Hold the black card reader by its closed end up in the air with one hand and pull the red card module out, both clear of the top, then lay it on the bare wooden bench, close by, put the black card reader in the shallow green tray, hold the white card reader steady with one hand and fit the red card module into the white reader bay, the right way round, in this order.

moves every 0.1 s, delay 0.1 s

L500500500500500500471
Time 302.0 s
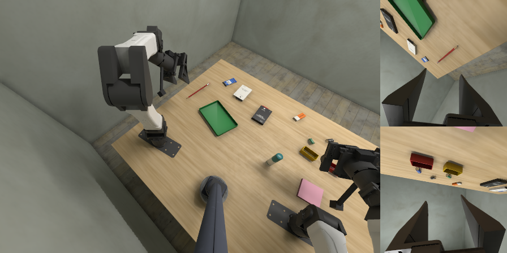C561 R625629287539558571408529527075 L492632381562574527424548544075

R500497509500501502500 L505499502502503499500
R499492523501503504500 L513497505505509499500
R497487541500506508500 L526496505509518498500
R494481560500509513500 L541495503513529497500
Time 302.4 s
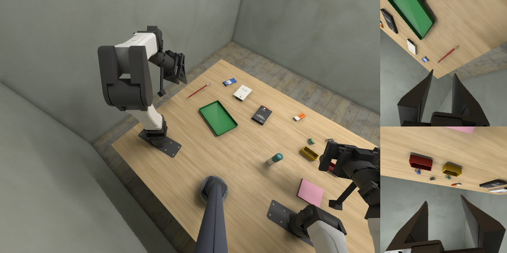C561 R624631288538561570407527526075 L493632380562574526425547546046

R491478573500513515500 L554495502517538496500
R486481577498517517500 L562494502521545495500
R479491576496519518500 L566493499522549495500
R472499572495520518500 L566494495521552495500
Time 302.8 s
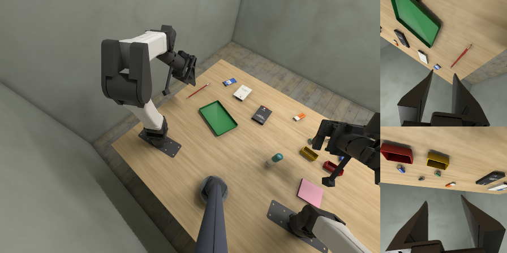C561 R621628305532569564406517529075 L505632379569571513442543569046

R465506567494521517500 L566494493521553495500
R459513561493522515500 L565495493521553494500
R455520557492521513500 L564497491521554495500
R453525552492521511500 L563498489520554495500
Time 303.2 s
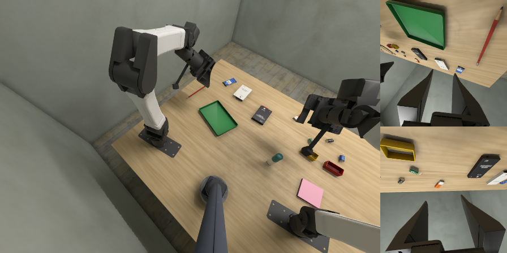C561 R612628325529577557409505540075 L523631377573568493480530593046

R451530545493521508500 L559500491520552496500
R448534538494520506500 L553502493520550498500
R446537529495519504500 L545503495519544499500
R445539521496518502500 L537503495516539499500
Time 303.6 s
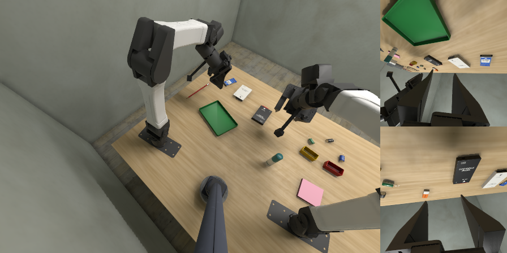C561 R598636339530582548414501551075 L539631375568569474523514596046

R451536514497517501500 L527504496513531500500
R462529510498515500500 L518504497510524501500
R475520507 L510504498507517502500
hold
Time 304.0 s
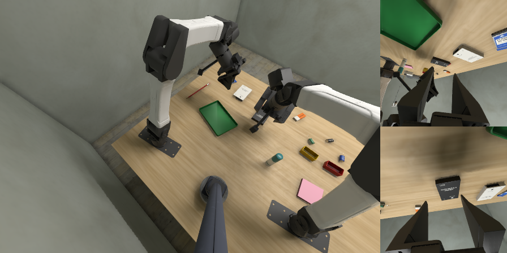C561 R584646343532585542420501560075 L548631374561571464549502587046

hold
hold
R500500503500503499500
hold
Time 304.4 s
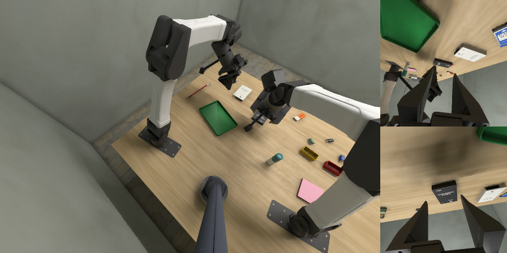C561 R582648344534585541423500564075 L549631374558572463554500584046

hold
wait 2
R502512504499499497500 L502501501501501501500
R504522506498497496500 L502500501501500500500
R505529508498497495500
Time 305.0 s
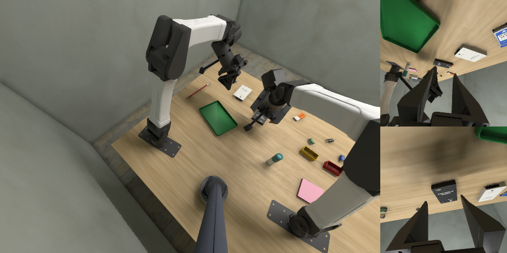C561 R582647344535585540424500565075 L549631374558573462554500584046

R506533509498496495500
R505533506
R505529503499498496500
R504524501
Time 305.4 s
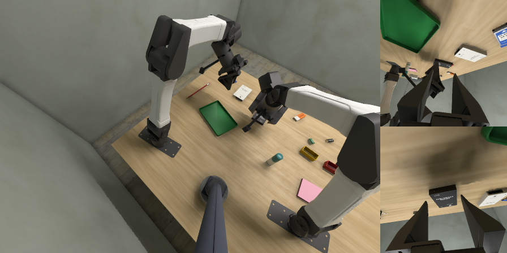C561 R583653346536584540422503563075 L549631374558573462554500584046

R504519501
hold
hold
hold
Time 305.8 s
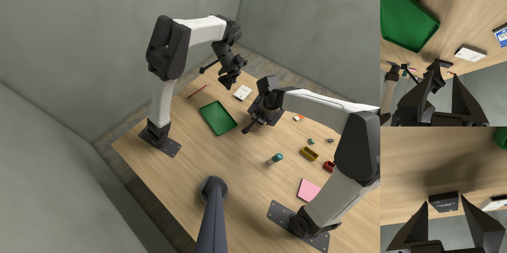C561 R583656346536584541422503562075 L549631374558573462554500584046

R503511499499499498460
R503511498498500498460
R503511497498500498460
R503511497498500498490
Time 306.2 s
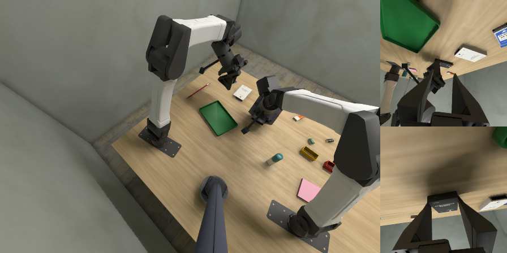C561 R583656347536584542422503562059 L549631374558573462554500584046

R503511497498500498490
R504511497498500498490
hold
hold
R503511497
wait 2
R502489501501500499500 L503499498
R501469504504500500500 L504498494502500500500
R502456504504497501500 L508499488502501499500
R503447503504493501500 L511502482502502499500
R502442501505482502500 L513504476502503499500
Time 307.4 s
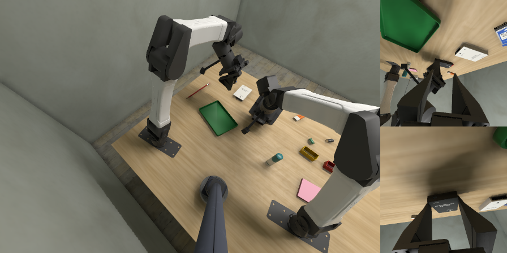C561 R583655346536584541422504562059 L550631372558572462555500584046

R502443499505470502500 L515504473502504499500
R503451495504459501500 L517504473503504499500
R504460492502450499500 L518505473503504499500
R503472488501444498500 L518505473503504499500
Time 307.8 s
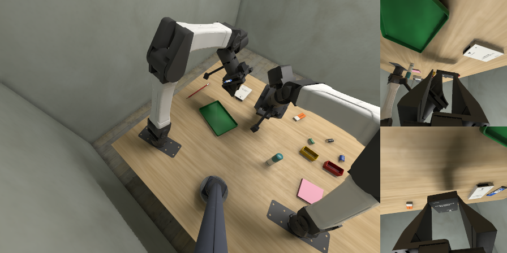C561 R584641346526582550412500547059 L553633365555572459559501581046

R500479487501440497500 L518505473503503498500
R498483485501438498500 L517505475503503498500
R496483483501437499500 L516504477503502498500
R495479487503437499500 L514508480502502499500
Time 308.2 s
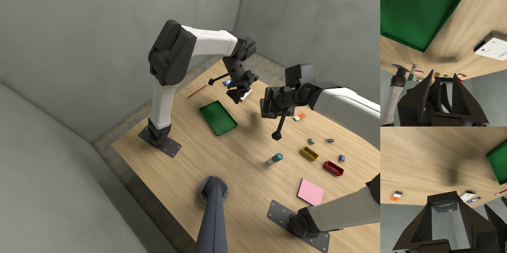C561 R586638341504584554400502505059 L558636357553572456563501578046

R495477490505437499500 L512511483501501501500
R495488488502437499500 L509512487
R496499487500438500500 L506512491500500502500
R496502489501445501500 L504511495
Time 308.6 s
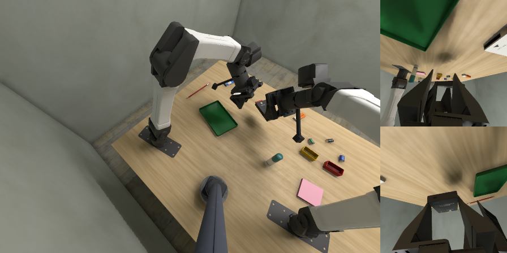C561 R586636338480585549409503458059 L561638352552572455565501576046

R495504492501454502500
R495506494500466502500
hold
R495500499
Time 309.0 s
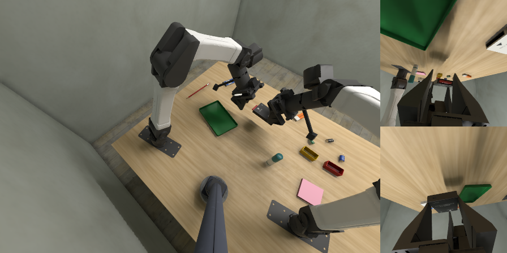C561 R586637335464585538431503428059 L562638351553572455565500576046

hold
R498495505
hold
hold
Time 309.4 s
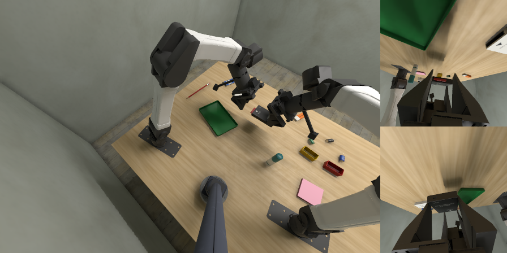C561 R585637334460585535437502423059 L562638351553572455565500576046

hold
R493496503 L501504492498501501500
R488496502500500502500 L504499485496502500500
R485496501500500503500 L505497481495503499500
R483496501 L506497478494503499500
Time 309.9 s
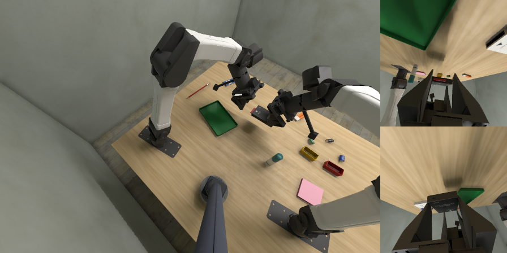C561 R584637334460585535438502422059 L562638351553572455565500576046

R483496500499500503500 L506497478493503499500
R485496500 L505497480
R487496501 L505497482494502500500
R488496501 L504498483495502500500
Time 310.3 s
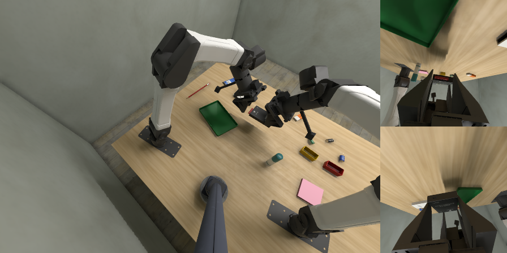C561 R581637334459585533438501422059 L563638346552570451567502574046

R489496501500500502500 L504498485
R490496501 L503498487496502500500
hold
L502499492
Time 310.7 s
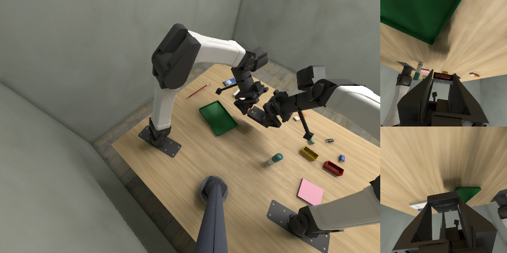C561 R579637333459585533437499422059 L564637343551569449568504573046

L502499493
hold
L502499493497501499460
L502499493497501499460
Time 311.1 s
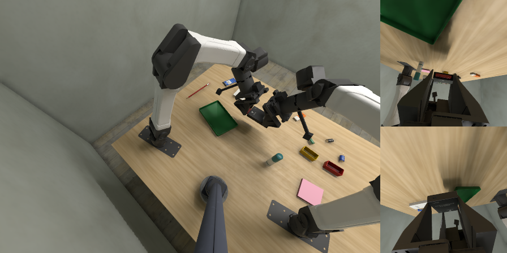C561 R579637333458585533437499422059 L564637343550569449568504573045

L502499493497501499466
hold
R496497502501500501500 L501500494497500500500
R503501497498502499500 L494502500500499502500
R512507491495503497500 L487505507502498504500
R519512483491505494500 L481506513504497507500
R524517475486506492500 L475508517506495509500
R528519466483507490500 L469510520507494512500
R532521459479508488500 L463512524509493515500
R535522455477508487500 L458513527509492516500
R536522453477508486500 L455513530509492516500
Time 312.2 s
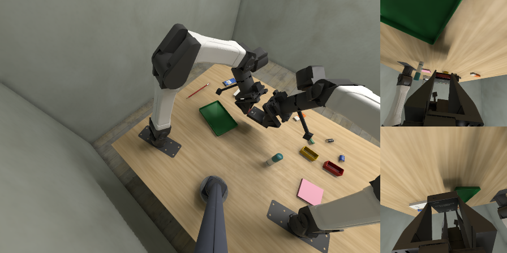C561 R580638332459586532436498423059 L563638344550570450568504573033

R536522454477508486500 L454512530508492515500
L454510531507493514500
L452509531
R535521454 L452509532506494513500
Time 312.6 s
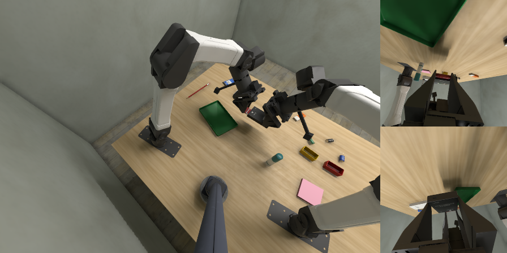C561 R581638332460586531436499423059 L560638346550571450567504574033

L451508532
L451508532507494513500
R534521455478508487500 L453507532507494512500
R529519460480507489500 L457505528507496510500
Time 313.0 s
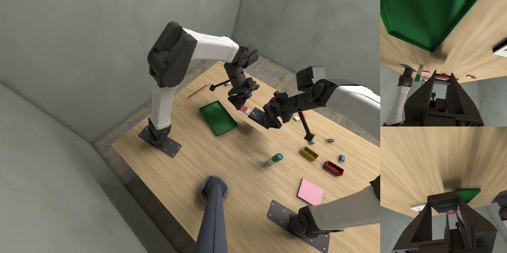C561 R582639330462588529435497424059 L555639351550572452566505575033

R515514476488504494500 L468499520504500504500
R500507496497500500500 L481493511502503498500
R490502511504498504500 L490492508499505494500
R484499520508497506500 L495492508496505491500
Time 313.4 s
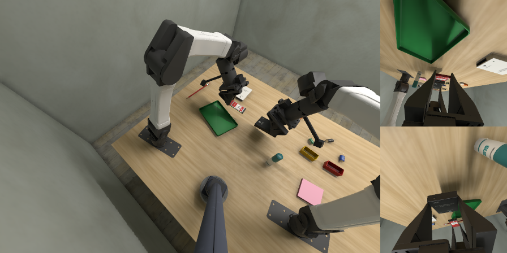C561 R588641323470593521431494427059 L547640358546577456562507578033

R481496525511496508500 L499490506495506489500
R479494527512496509500 L501488504494505489500
R480494524510496508500 L503489502495505490500
R483495520509496507500 L504491501495504492500
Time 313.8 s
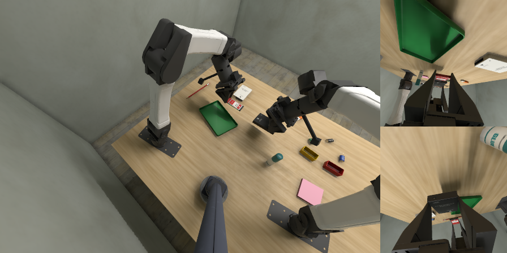C561 R585640327466590526433496426059 L545639361549573453565505576033

R486496515
hold
hold
hold
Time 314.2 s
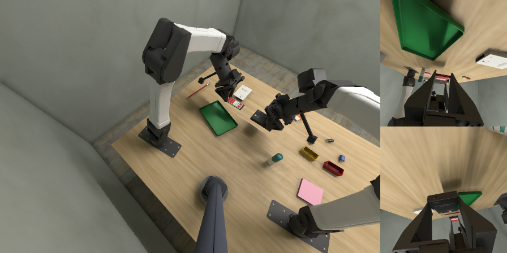C561 R583640330462588529434497425059 L545638360551570450567504574033

R480484511506503501500 L514512512503508500500
R466475513508507500500 L526526522507515503500
R448483513506512499500 L544537526510521504500
R434494512505516499500 L557543523512523505500
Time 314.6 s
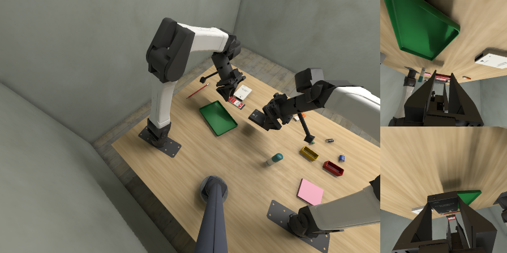C561 R579639331462588530434497425059 L548639363549570449570503571033

R425496517507520499500 L565540509512521505500
R422497523509523501500 L567532497510516503500
R422504525510525501500 L555525491
R425513526509526502500 L539522490505506502500
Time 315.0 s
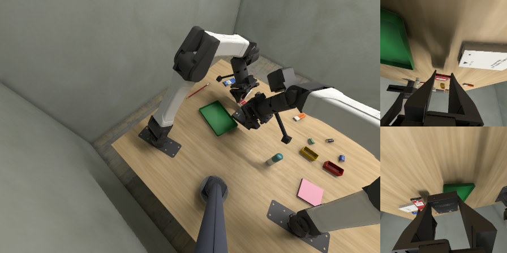C561 R560638332467587536428501431059 L565649366538576448582498557033

R435519525508524502500 L519525493502502504500
R448519524508521502500 L504529495500500506500
R464512522507517502500 L498529499
L497526501
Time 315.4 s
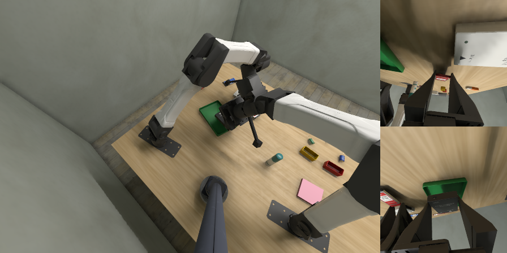C561 R543645334473587542418503442059 L572654363534578447584499554033

L496522501
L496520500
hold
hold
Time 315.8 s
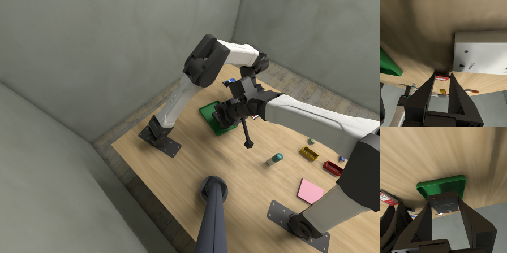C561 R540646336476586546414503449059 L572656363534578448584499554033

R494496510504502502500
R494496510
hold
L496516501500499503519
hold
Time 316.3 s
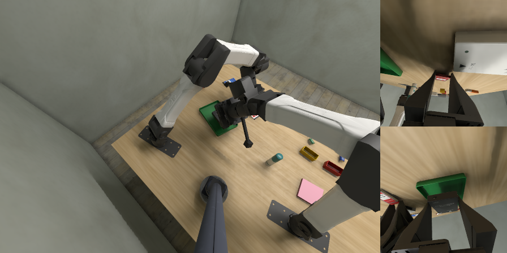C561 R540646336476585547414503450059 L572656363534578447584499554033

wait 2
R495497509 L496511501
R493500511 L499493503501500500500
R491503515 L501474506502500498500
R488507520503502501500 L500470509501500499500
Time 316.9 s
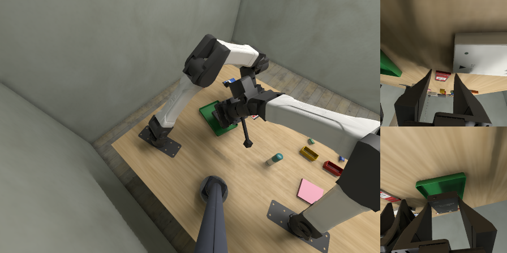C561 R540646336476585547413503450059 L572656363535578448584499554052

R487512523502502500500 L500469511500500501500
R488518520501502500500 L500467515
R490523514500502499500 L496471516500500502500
R492523509 L492480513
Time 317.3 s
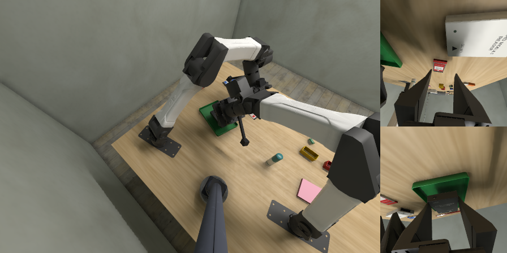C561 R538650339477586546413503451059 L574647366537578449584495554052

R494521506 L489488509
R494518506 L489494506
R494516505 L491497504
R496515503
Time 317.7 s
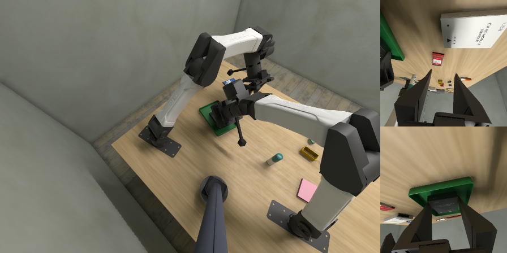C561 R537654341478586546413504451059 L573641369537578449584496555052

R497516501
R498515500 L495505502
hold
hold
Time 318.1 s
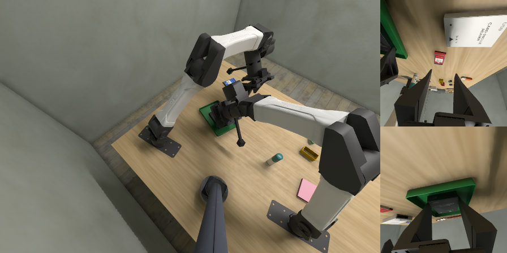C561 R537656341478585547413504451059 L572640368535578448584498554052

hold
R498511499500500499513
hold
hold
R499511497499500499500
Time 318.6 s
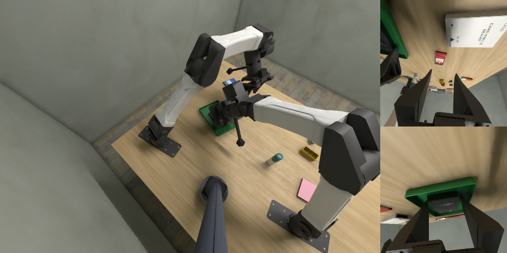C561 R537655342477585548413504451072 L572640368535578448584499554052

R500508497 L499506505501499501523
R500493498500500500500 L502501511501493500500
R500475499501500500500 L505496518502485499500
R502464499501499501500 L508496528502474499500
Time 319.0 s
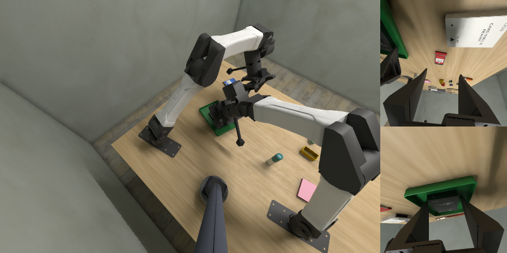C561 R537655342477585548413504451072 L572640368535578448584499555075

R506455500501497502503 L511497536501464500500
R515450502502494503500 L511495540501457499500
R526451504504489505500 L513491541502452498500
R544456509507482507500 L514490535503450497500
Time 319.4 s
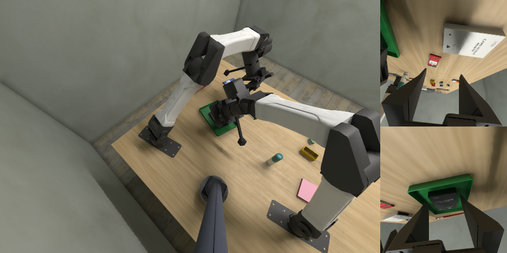C561 R538651341477585547413503451072 L573643373543578455571502570075

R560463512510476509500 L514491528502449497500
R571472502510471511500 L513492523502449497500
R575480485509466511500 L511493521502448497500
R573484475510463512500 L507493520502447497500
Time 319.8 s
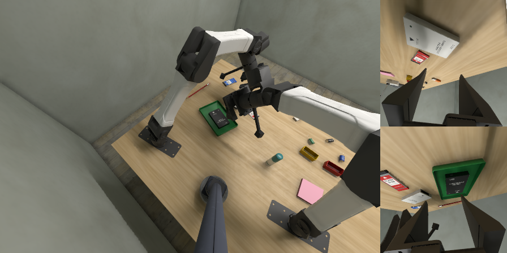C561 R551640345467581549418501442075 L574643379555579474540503592075

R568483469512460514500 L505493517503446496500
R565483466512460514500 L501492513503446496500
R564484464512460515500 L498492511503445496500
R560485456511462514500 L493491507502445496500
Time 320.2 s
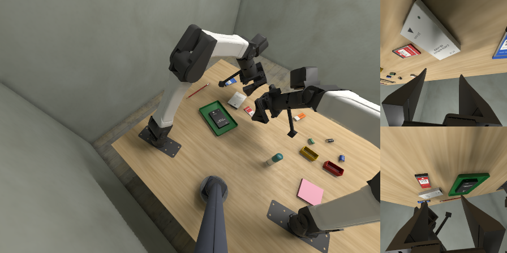C561 R575637341450574545434500425075 L573646382559581497501503600075

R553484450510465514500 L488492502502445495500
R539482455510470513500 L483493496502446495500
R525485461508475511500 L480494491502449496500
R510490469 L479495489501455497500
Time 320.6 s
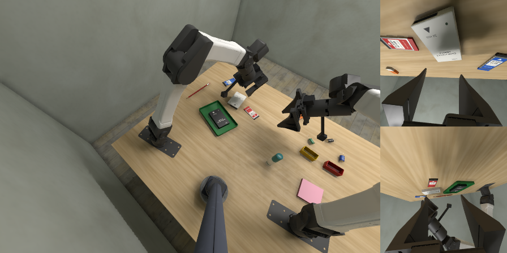C561 R594634332435566536453502412075 L570647381554581521460503592075

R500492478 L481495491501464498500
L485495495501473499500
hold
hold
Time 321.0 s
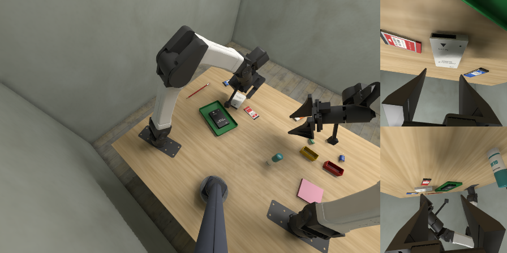C561 R597633324427562528466503406075 L565647377544582537433503574075

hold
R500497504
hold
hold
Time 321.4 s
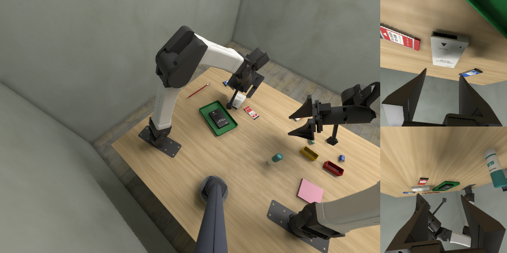C561 R597633323425561527468503405075 L564647378542581541427503568075

R500498503 L492494488501498499500
R500498502501500501500 L486494479502497498500
L479495468502495498500
L475499463501494498500
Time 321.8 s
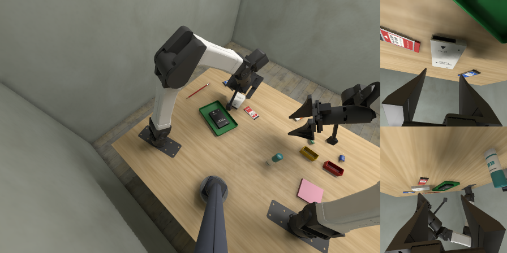C561 R597632323425561527468503405075 L562647376541581542426502568075

L478511473501493499500
L484524488500493501500
L490531499500495501500
L496531503500498501500
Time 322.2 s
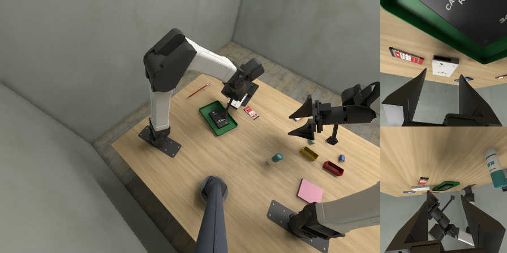C561 R597632323425561527468503405075 L556650367538582542424502565075

L501529504500500500500
L501526503
L501521503
L501516503
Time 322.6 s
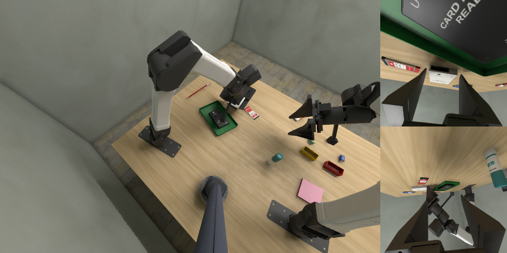C561 R597632323426561527468503405075 L555656367537583542424501565075

hold
L500510502
hold
L497509500499500501460
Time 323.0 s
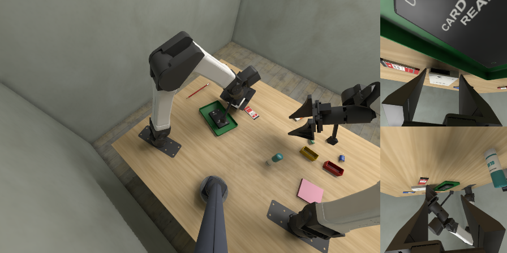C561 R597632323426561527468503405075 L556657368538582543424502565075

L496509500499500502460
L496509500499500502460
L496509500499500502490
L496509500499500502490
L496509500499500502490
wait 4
R496497502 L502490503501500499500
R492496502502500501500 L506471504502501496500
R489496503 L509459500502503495500
R487497504502500502500 L511450493502508495500
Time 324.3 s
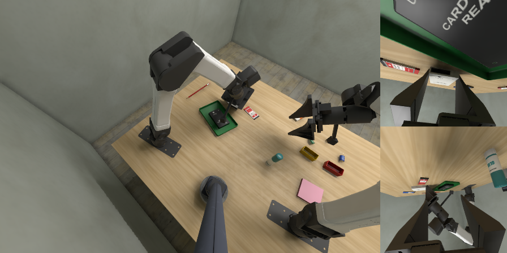C561 R596632323425561527469503405075 L556657368539582543424502565060

R483498505 L515449482503519494500
R481498505 L516456470503530495500
R482498506 L513468456502540498500
R483498506 L511478447501548501500
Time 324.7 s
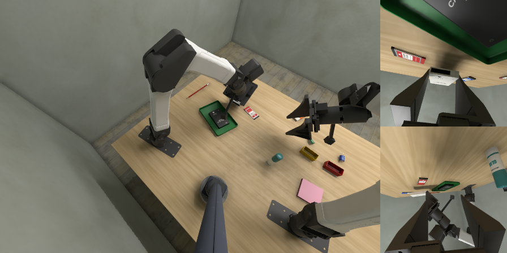C561 R594633324425561526469503405075 L558648366544580541429504570060

R485497506503501502500 L514476445501553500500
R487497506 L518473446502555498500
R489496504 L519477447501557498500
R491496503 L520481447501557498500
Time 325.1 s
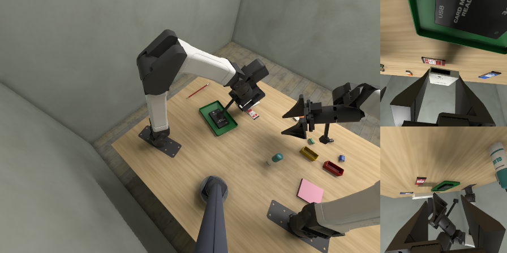C561 R591634325425561526469503405075 L561644354555580522459503591060

L521481449501555497500
L519483451500552497500
L514488455500547499500
L510493461499540500500
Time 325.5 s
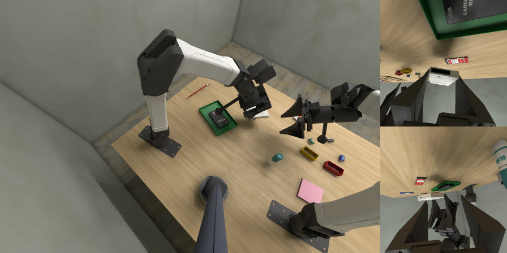C561 R590634326425560527468503405075 L566639342561579497502502600060

L506495469499532500500
L504496476499524500500
L503496483499517500500
L503497489
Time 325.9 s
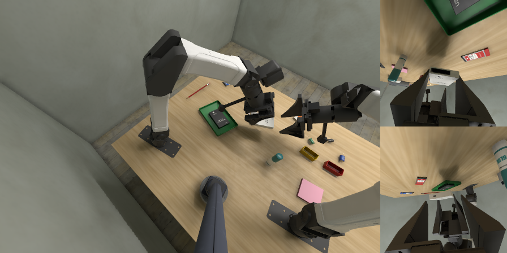C561 R590634326425560528468504405075 L568637333558579479531502595060

hold
hold
hold
hold
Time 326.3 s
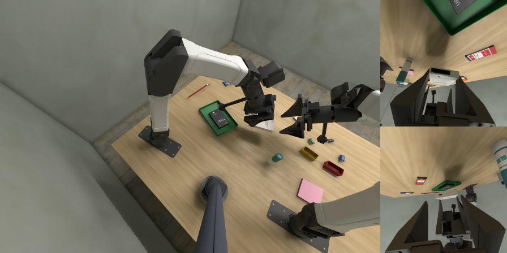C561 R590634326425560528468504405075 L568637332555579475538502593060

hold
R492497499 L505496497500502498500
R489499499 L505496498500501498500
R485502499502499503500
R481505499
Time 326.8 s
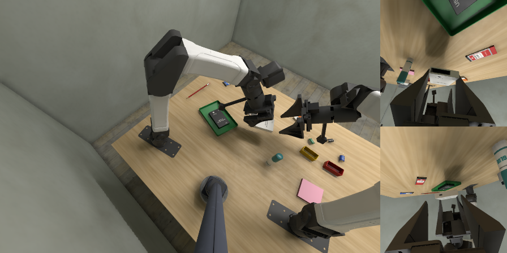C561 R589635326425560527468503405075 L568637332555580475538502592060

R480506502502500501500
R480506504502500499500
R481503507
R482500509503501498500
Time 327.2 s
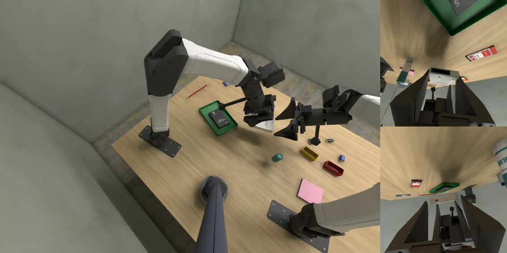C561 R585638325424560526469502405075 L568637332555580475538502592060

R486499508
R490499506
R494499504502502498460
R497499503501502498460
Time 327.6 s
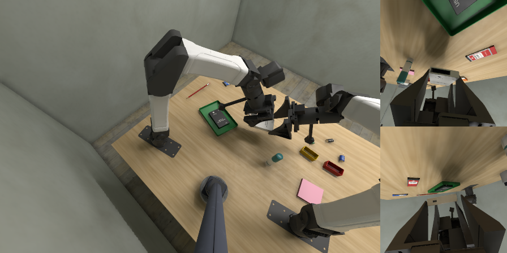C561 R581638327424560526469503405075 L568637332555580475538502592060

R499499502501501498460
R499498500501501499490 L505496499
R499498500501501499490
R499498500501501499490
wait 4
L505496499500501498515
hold
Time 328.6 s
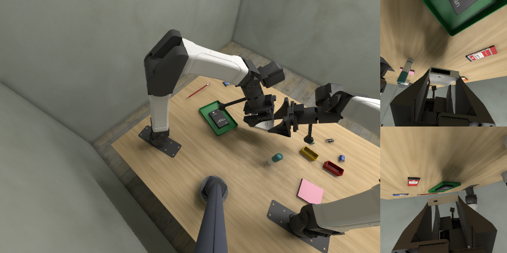C561 R581638328425560527469504405059 L567637332555580475538502592064

hold
R498498500
R498497500 L499496500
R498496501502499500500 L488497503500501499500
R498495501503499501500 L477498506
L468498510500503499500
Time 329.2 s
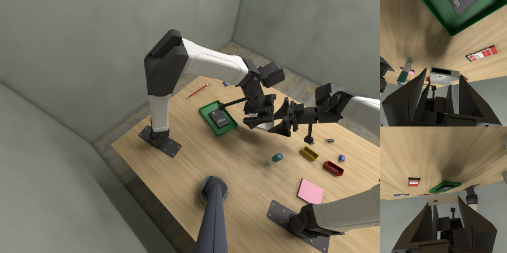C561 R581639328425560528468503405059 L567637332555580475538502592075

L469501518500506499477
L482505529500512499500
L498512538500521500500
R498495501 L512520545501530501500
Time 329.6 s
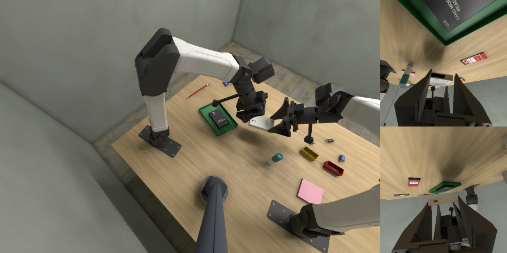C561 R581639328425560528468503405059 L561638337555579475540501592052

L524525550501536501500
L531525551502540500500
L527524546501540500500
L521522537501538501500
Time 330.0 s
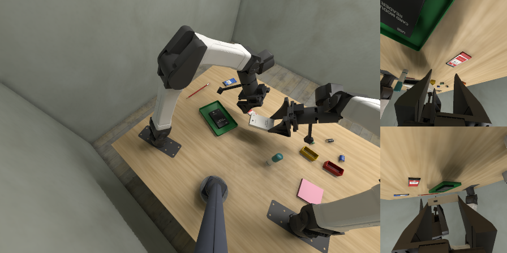C561 R581639328425560528468503405059 L568643352547581465560500580052

L512519528500533502500
L503517519500526504500
L495514511500519505500
hold
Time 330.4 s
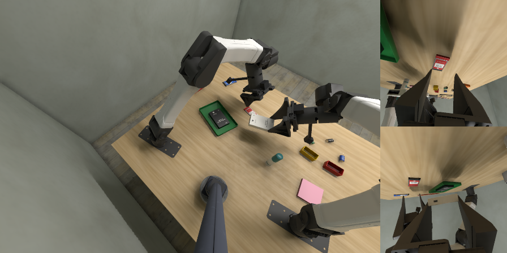C561 R581639328425560528468503405059 L574648363537582457578497562052

hold
hold
hold
hold
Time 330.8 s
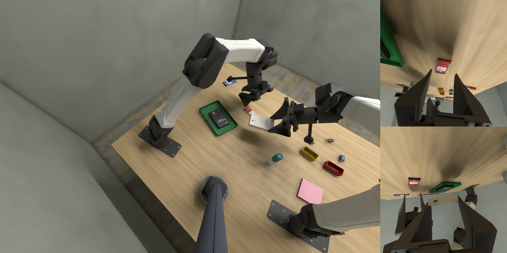C561 R581639328425560528468503405059 L572649363532583454583499556052

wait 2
L502515495498501501500
R498495502502499501500 L504525488496501501500
L505533485495501501500
L505539485
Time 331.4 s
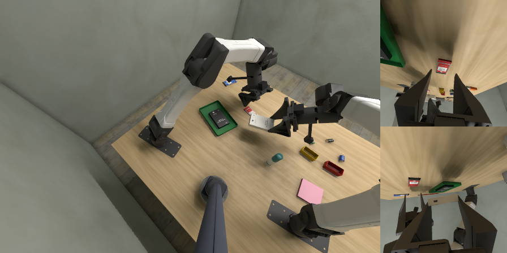C561 R581639328425560528468503405059 L573649362531583454583499555052

L504539486
L504532489
L505523492
hold
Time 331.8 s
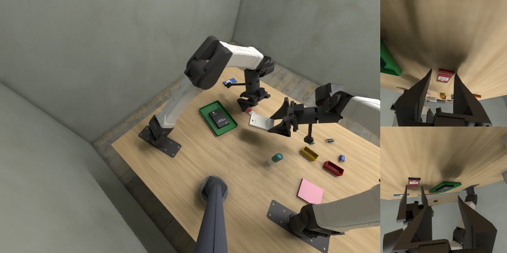C561 R581639328425560528468503405059 L573657359530582452584502555051

L504515495497500499460
L504515495497501499460
L503515494497501500460
L499515493497501502490
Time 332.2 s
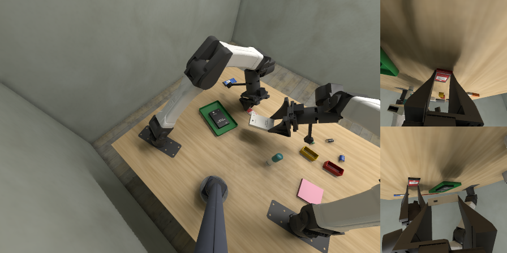C561 R581639328425560528468503405059 L574657360532582452584500555033

L498515493497501502490
L498515493497501502490
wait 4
L501492496499500500500
L502472499501500498500
L493465500501497499500
L481461500501494501500
L471460498502488500500
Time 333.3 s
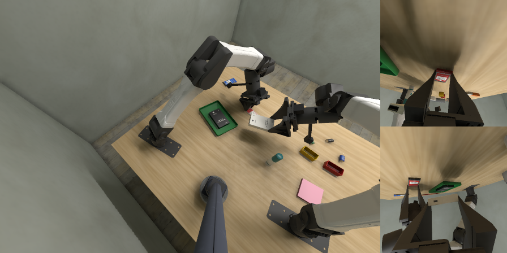C561 R581639328425560528468503405059 L574656360531582452584500555033

L461462495503483499500
L450469489502479499500
L447476488502475499500
L450480487502473499500
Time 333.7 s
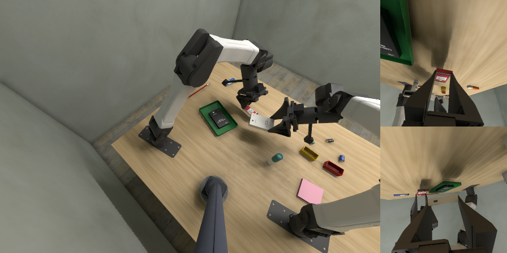C561 R581639328425560528468503405059 L565647357535582455579501562033

L453481485502472498500
L459480481502472498500
L464480477502472497500
L473481475501473498500
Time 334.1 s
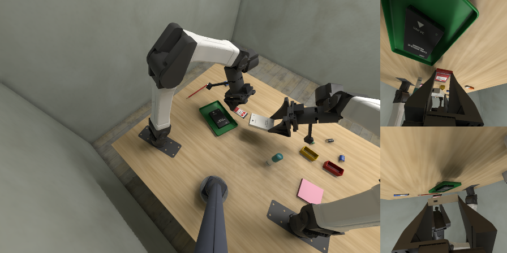C561 R581639328425560528468503405059 L550642351543582462565501576033

L483484473500475498500
L496487472500478499500
L505491473500480499500
L508494479500483500500
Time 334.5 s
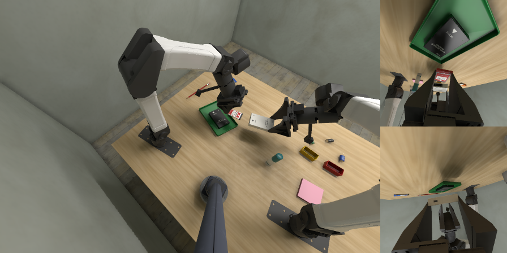C561 R581639328425560528468503405059 L543638344550582471549500587033

L508496485500486500500
L506497493
hold
hold
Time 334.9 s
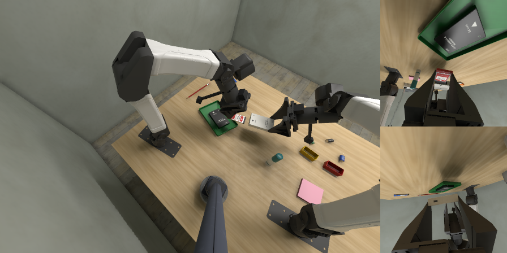C561 R581639328425560528468503405059 L545637338552582476540502592033

hold
hold
hold
hold
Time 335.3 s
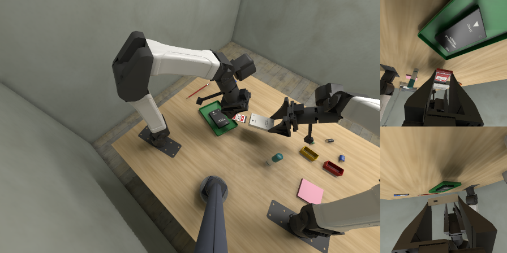C561 R581639328425560528468503405059 L545636338552582478536502593033

R495495501502498501500 L501499498501498500500
R491495500502497501500 L501499497
R490495500 L502499496501498501500
R488495500502496501500 L501499496
R489495500 L501499497501497501500
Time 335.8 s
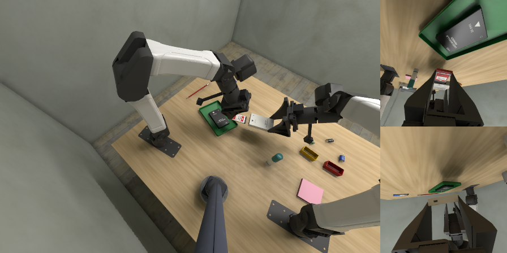C561 R580638328425560527469503405059 L545637337552583478536502593033

R490495501 L501499498
hold
R494495501502498501500 L501499499
hold
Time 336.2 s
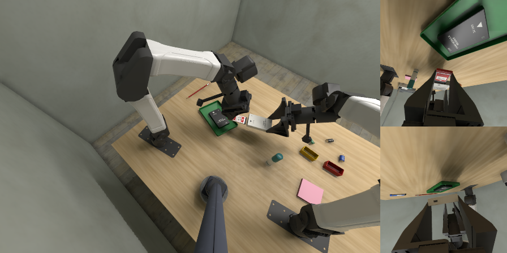C561 R578638327424560526470503405059 L545637336551583479535502594033

hold
R493495501501498502500 L502499497500499500500
R491496500500499502500 L502499494499499500500
R489496499499498502500 L503499493498499500500
R488496499 L502498492
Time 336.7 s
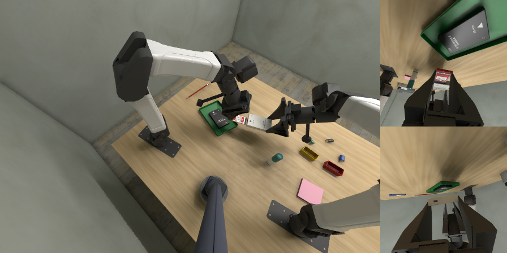C561 R578638327424560525471503404059 L545637336551583479534503594033

R489496499 L502498493
R490496499
L502498495499499500500
R493495500500499502500
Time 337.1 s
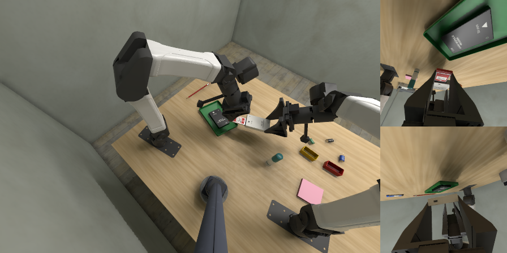C561 R576639327424560524472502404059 L545637334551583478534504594033

hold
hold
R493490504503498503500 L510496497499500498500
R490486508506497505500 L519494495498501496500
R488483510507497506500 L527492493498501494500
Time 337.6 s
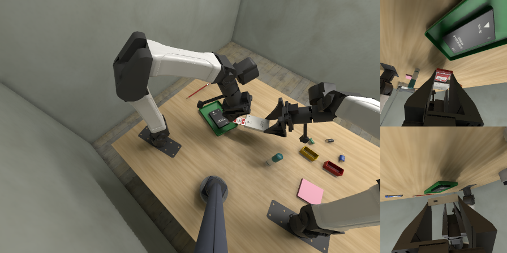C561 R576639327423560523472502404059 L545637334551583478533505594033

R486481510508496506500 L533490492498502492500
R486481511508496506500 L534491495500501492500
R488482510 L530492498501500494500
R489483510507497505500 L525494499502499495500
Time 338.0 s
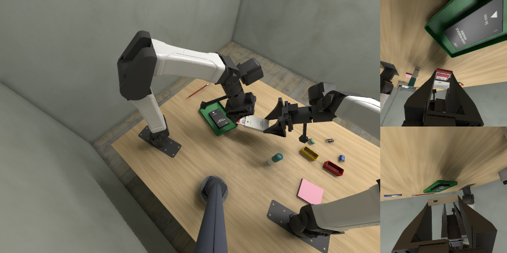C561 R575638327423559523472502404059 L549636332552583477534505594033

R491484510507497504500 L521496501502499497500
R493485509507498504500 L515497501501498498500
R495486509506498503500 L510499502501498499500
L509499502501498499500
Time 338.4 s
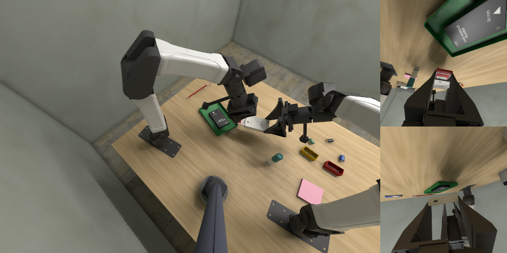C561 R576639327424560523472502404059 L550637332551583478533505594033

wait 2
L509499502501499499510
hold
L509498502
hold
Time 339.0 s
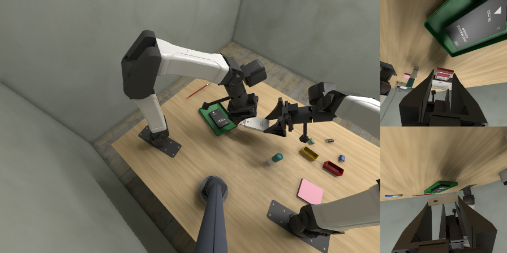C561 R576638327423560524472502404059 L550637332550584478533505594043

R498488508506499504500 L507492504502500497500
R504488508507500505500 L503485509504501494500
R508487508508500506500 L501480512505501492500
R510486509509501507500 L500477514506501491500
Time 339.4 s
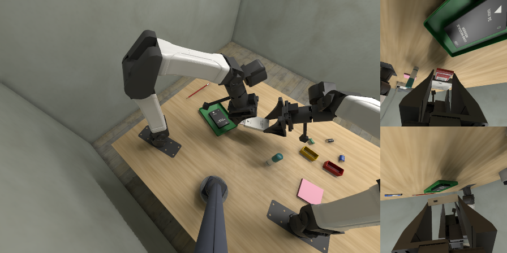C561 R576638327423559524472503404059 L551637332550584478533505594043

R511485509509501507500 L500476514506501490500
R508486509509500507500 L500479513506501492500
R504486508 L500486510505501494500
R501488506507499506500 L500491507
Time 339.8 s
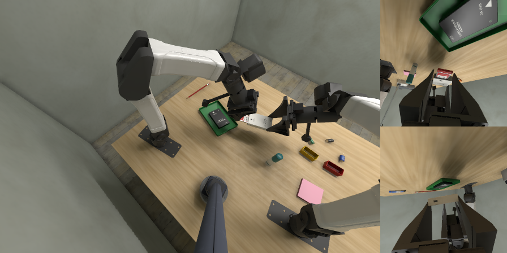C561 R579637329422556528470506405059 L550632335555581481533499594043

hold
R499490505
hold
hold
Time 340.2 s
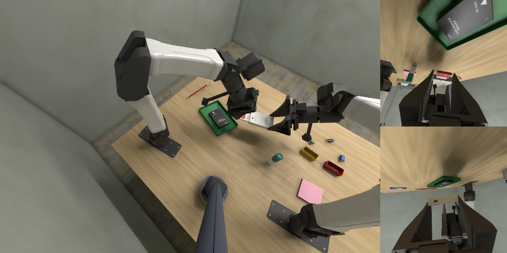C561 R580636329421553529470508405059 L550632336556581482534498594043

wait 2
R498491508505500503500 L500496508
R498490511506500503500 L499498511503501498500
R498489513507500503500 L499498514
R498489514508500503500 L499498514504501498500
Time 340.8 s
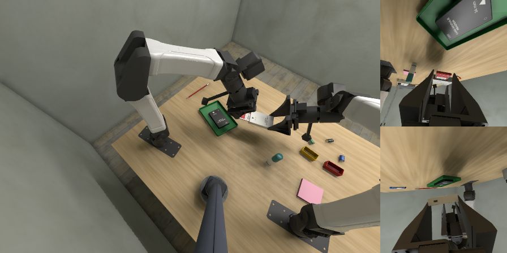C561 R580636329420553529470508405059 L550632337556581482534497594043

hold
hold
hold
hold
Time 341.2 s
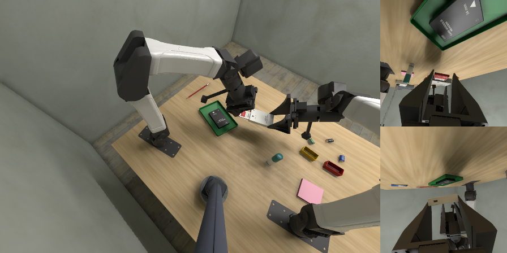C561 R580635331421552531470512405059 L550632339557581484534495594043

R497491506
hold
L501497503501500499460
L501497503501500499460
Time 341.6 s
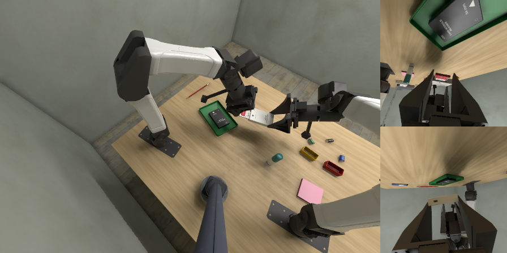C561 R580635332421552532470512405059 L550632340557581484534495594038

L501497503501500499490
L501497503501500499490
R496490505 L502497502501500499490
R491483506506497504500 L511495498499502496500
R485475508509495506500 L522491493498503492500
R478468508512493509500 L534484489497505487500
R472463508513491512500 L546477487497507482500
R467459508514489514500 L555472485497509478500
R463456508515488516500 L562467483497510475500
R461455508515487517500 L565467484499509474500
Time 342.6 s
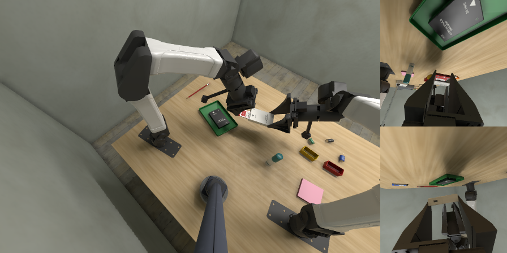C561 R579635332421552532471513405059 L551632339557580483534495594033

R461455508 L567467486500508474500
L568467486
R461455507 L572467486
L575467484
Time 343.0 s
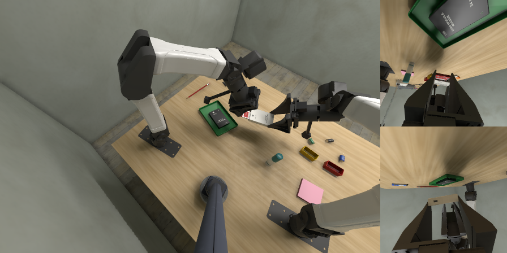C561 R579635332420552531471513405059 L554632337558580482535496594033

L573466484
R460456506515487517500 L571465484500507475500
R460456506 L570465484500507474500
R459455506515487518500 L570462482499508473500
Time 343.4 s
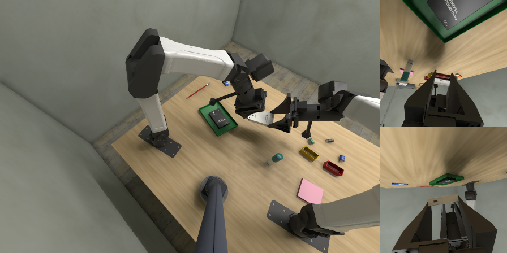C561 R579634332420551531471513405059 L560632336558579482536495593033

R458454506516486519500 L570459479497510471500
R458454505 L569459479
R460456505515487518500 L562461480497510473500
R469463506513490514500 L538473486498507481500
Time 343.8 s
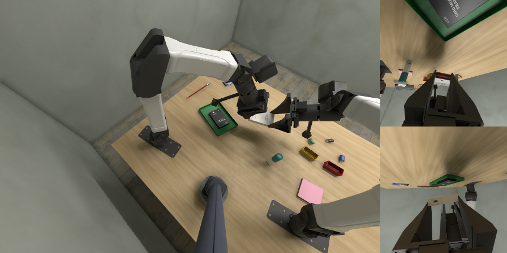C561 R580634332421552532471514405059 L561633335557580482535496594033

R480471507510494509500 L512487493499504491500
R489477507508496505500 L494495497499502498500
R496482507507499502500 L482501500500500503500
R498483507 L480502500500499504500
L482502500
R497482508 L488501499499500503500
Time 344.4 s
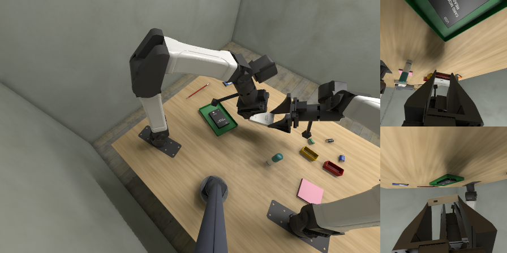C561 R580635332421553531471513405059 L560633336557581483535495593033

R496481508508498502500 L492501497499501501500
L493501497
R495481508
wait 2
L493501497499501501540
L493501497499501501540
L493501497499501501540
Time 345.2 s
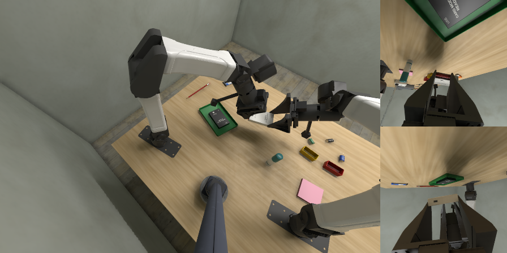C561 R579634332421552531471513405059 L559633336557581483535495594033

L493500497499501501519
hold
hold
R496483507507498502500 L496500499
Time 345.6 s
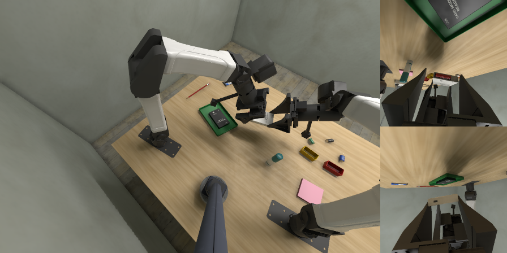C561 R579634332421552531471513405059 L559633336557581483535495594075

R497488505505499502500 L501501503
R497490503504499502500 L503501506
L504500508
L506500508500501501500
L510501503501501503500
L514501499502501504500
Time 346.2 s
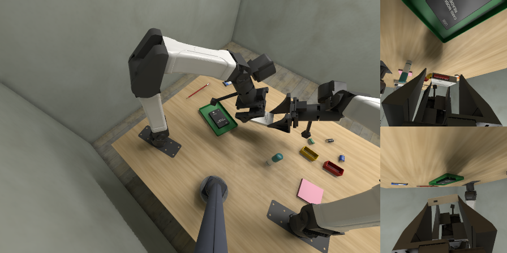C561 R579634332421552531471513405059 L559633337556581483534495594075

L517501496502501505500
L518502495503501505500
L516503494503501505500
L513503495
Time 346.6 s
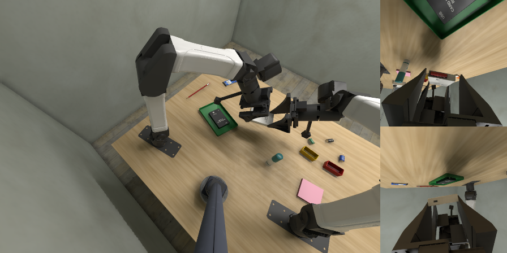C561 R579634332421552531471513405059 L563633337555582483536495593075

L509503497502500504500
hold
hold
L502502500500499503460
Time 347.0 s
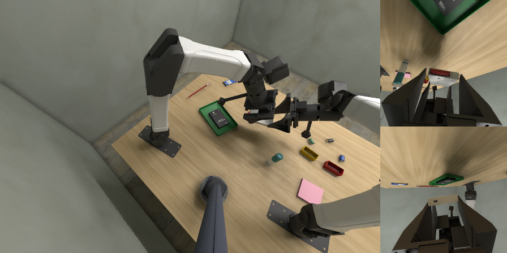C561 R579634332421552531471513405059 L566634336553584484537494593075

L501501500500499502460
L502501500500499502460
L502501501500499502490
L502501501500499502490
L502501501500499502490
hold
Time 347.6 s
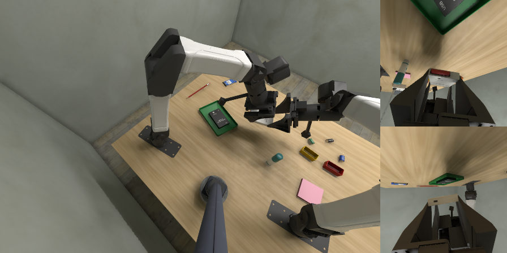C561 R579634332420552531471513405059 L566634335552584484538494593060

hold
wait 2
R498491503504499501515
hold
hold
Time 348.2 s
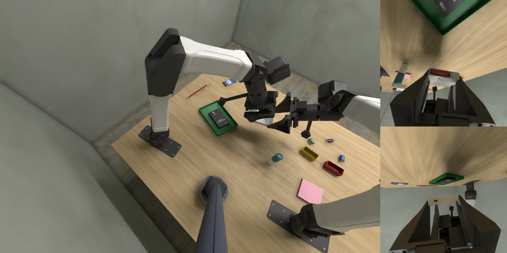C561 R579634332420552531471513405074 L566634335551584484538495593060

hold
R503493502503499501500 L505497501501499499500
R513497499501500502500 L506495501501500498500
R524498494500500502500 L505494505501496496500
R535496487 L504494514501490495500
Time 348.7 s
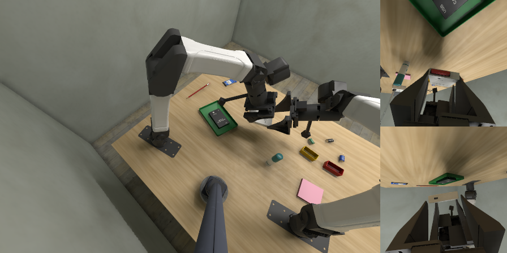C561 R580634332420552532471514405074 L566634335550585484538495593060

R543488476500500501500 L502500526500480495500
R546477462501498498500 L501511539499468496500
R540469453501497497500 L497522551498457497500
R530467453 L495527558497450497500
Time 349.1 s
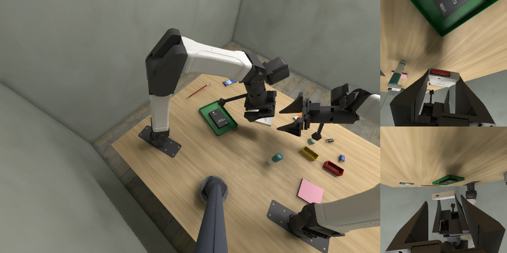C561 R591633329422552534469514406074 L566636338552585488530496595060

R518469459 L496528561497445496500
R509475470502495497500 L498527562498443495500
L502523563498442494500
L508519566498442492500
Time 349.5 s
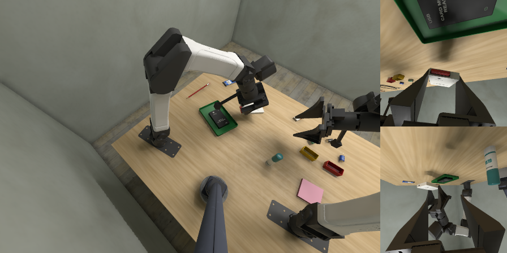C561 R598627319422552533469514406074 L563642352552585507490498599060

L510516565498444491500
L508515560499449492500
L505517550499456493500
L500521537500465495500
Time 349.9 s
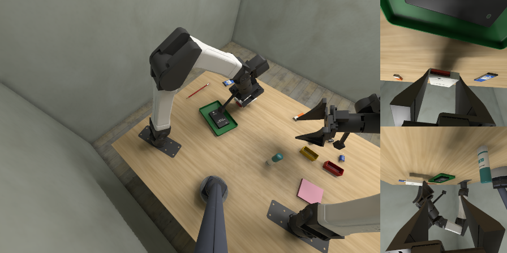C561 R598626316421552531472513405074 L562649367546585527447501585060

L498524525500474496500
L498525516
L498525510
L497524506
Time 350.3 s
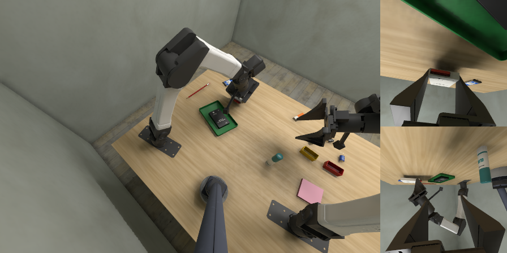C561 R597626316421553531472513405074 L561654374540584537427504569060

L498521505501495500500
L500515506
hold
hold
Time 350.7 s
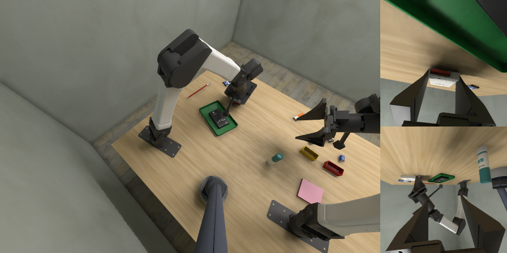C561 R597626316421553531472513405074 L561657375539584539425504566060

L498514504
hold
hold
L497514503500498501515
hold
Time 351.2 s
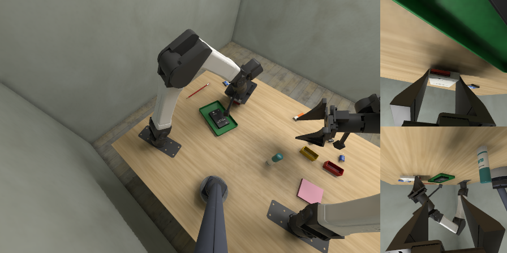C561 R597626316421553531472513405074 L561657375539583540425504565060

hold
L495515502
R503495500502500498500 L496505502500498501500
R502496500501500499500 L499487503501499500500
R501497501 L501473503501499499500
L501463502
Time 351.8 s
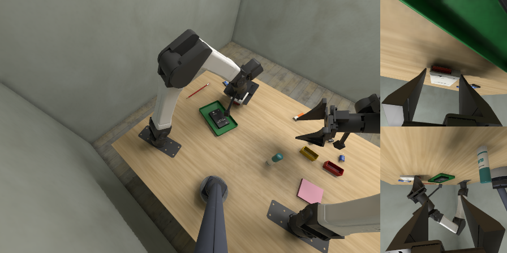C561 R597626316421553531472513405074 L562657375540583540425505565075

L497452500501500499500
L492441498501501497500
L481439491500502498500
L466445483499502501500
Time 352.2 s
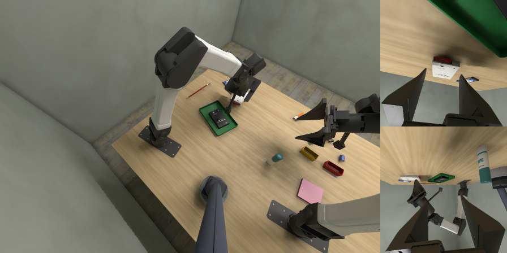C561 R597626316421552530472513405074 L561649375540582540425505566075

L462452481
L468455484499501502500
L476464488499501501500
L483477492
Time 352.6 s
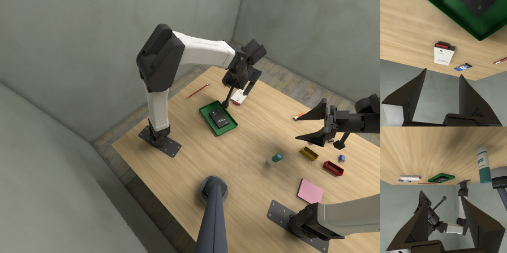C561 R597626316421552530472513405074 L555635372542581540425506566075

L490485496
hold
hold
hold
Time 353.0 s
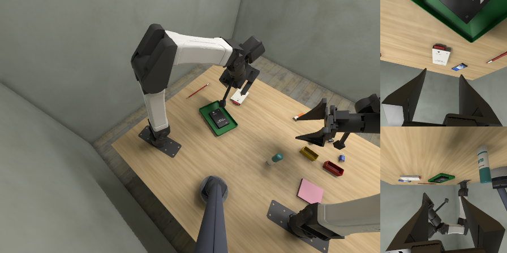C561 R597626316421552530472513405074 L551633370540583539425505566075

hold
hold
hold
hold
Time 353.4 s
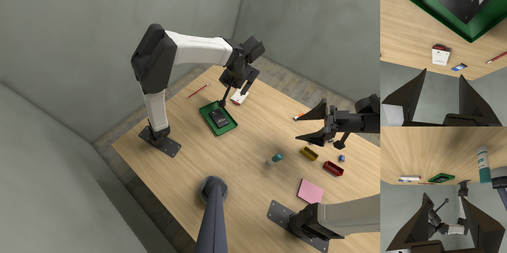C561 R597626316421552530472513405074 L551633370540583539425505566075

hold
hold
hold
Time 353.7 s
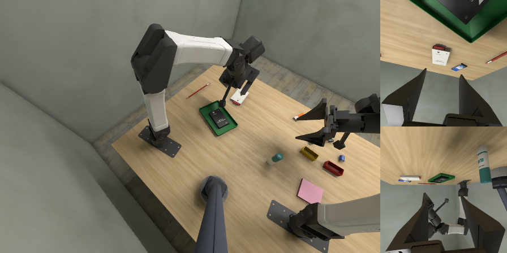C561 R597626316421552530472513405074 L551633370540583539425505566075

hold
hold
hold
hold
hold
hold
hold
hold
hold
hold
hold
hold
hold
hold
hold
hold
hold
hold
hold
hold
hold
hold
hold
hold
hold
hold
hold
hold
hold
hold
hold
R501498500
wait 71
R501498500
hold
hold
hold
hold
hold
hold
hold
hold
hold
hold
hold
hold
hold
hold
hold
hold
hold
hold
hold
hold
hold
hold
hold
hold
hold
hold
hold
hold
hold
hold
hold
hold
hold
hold
hold
hold
hold
hold
hold
hold
hold
done
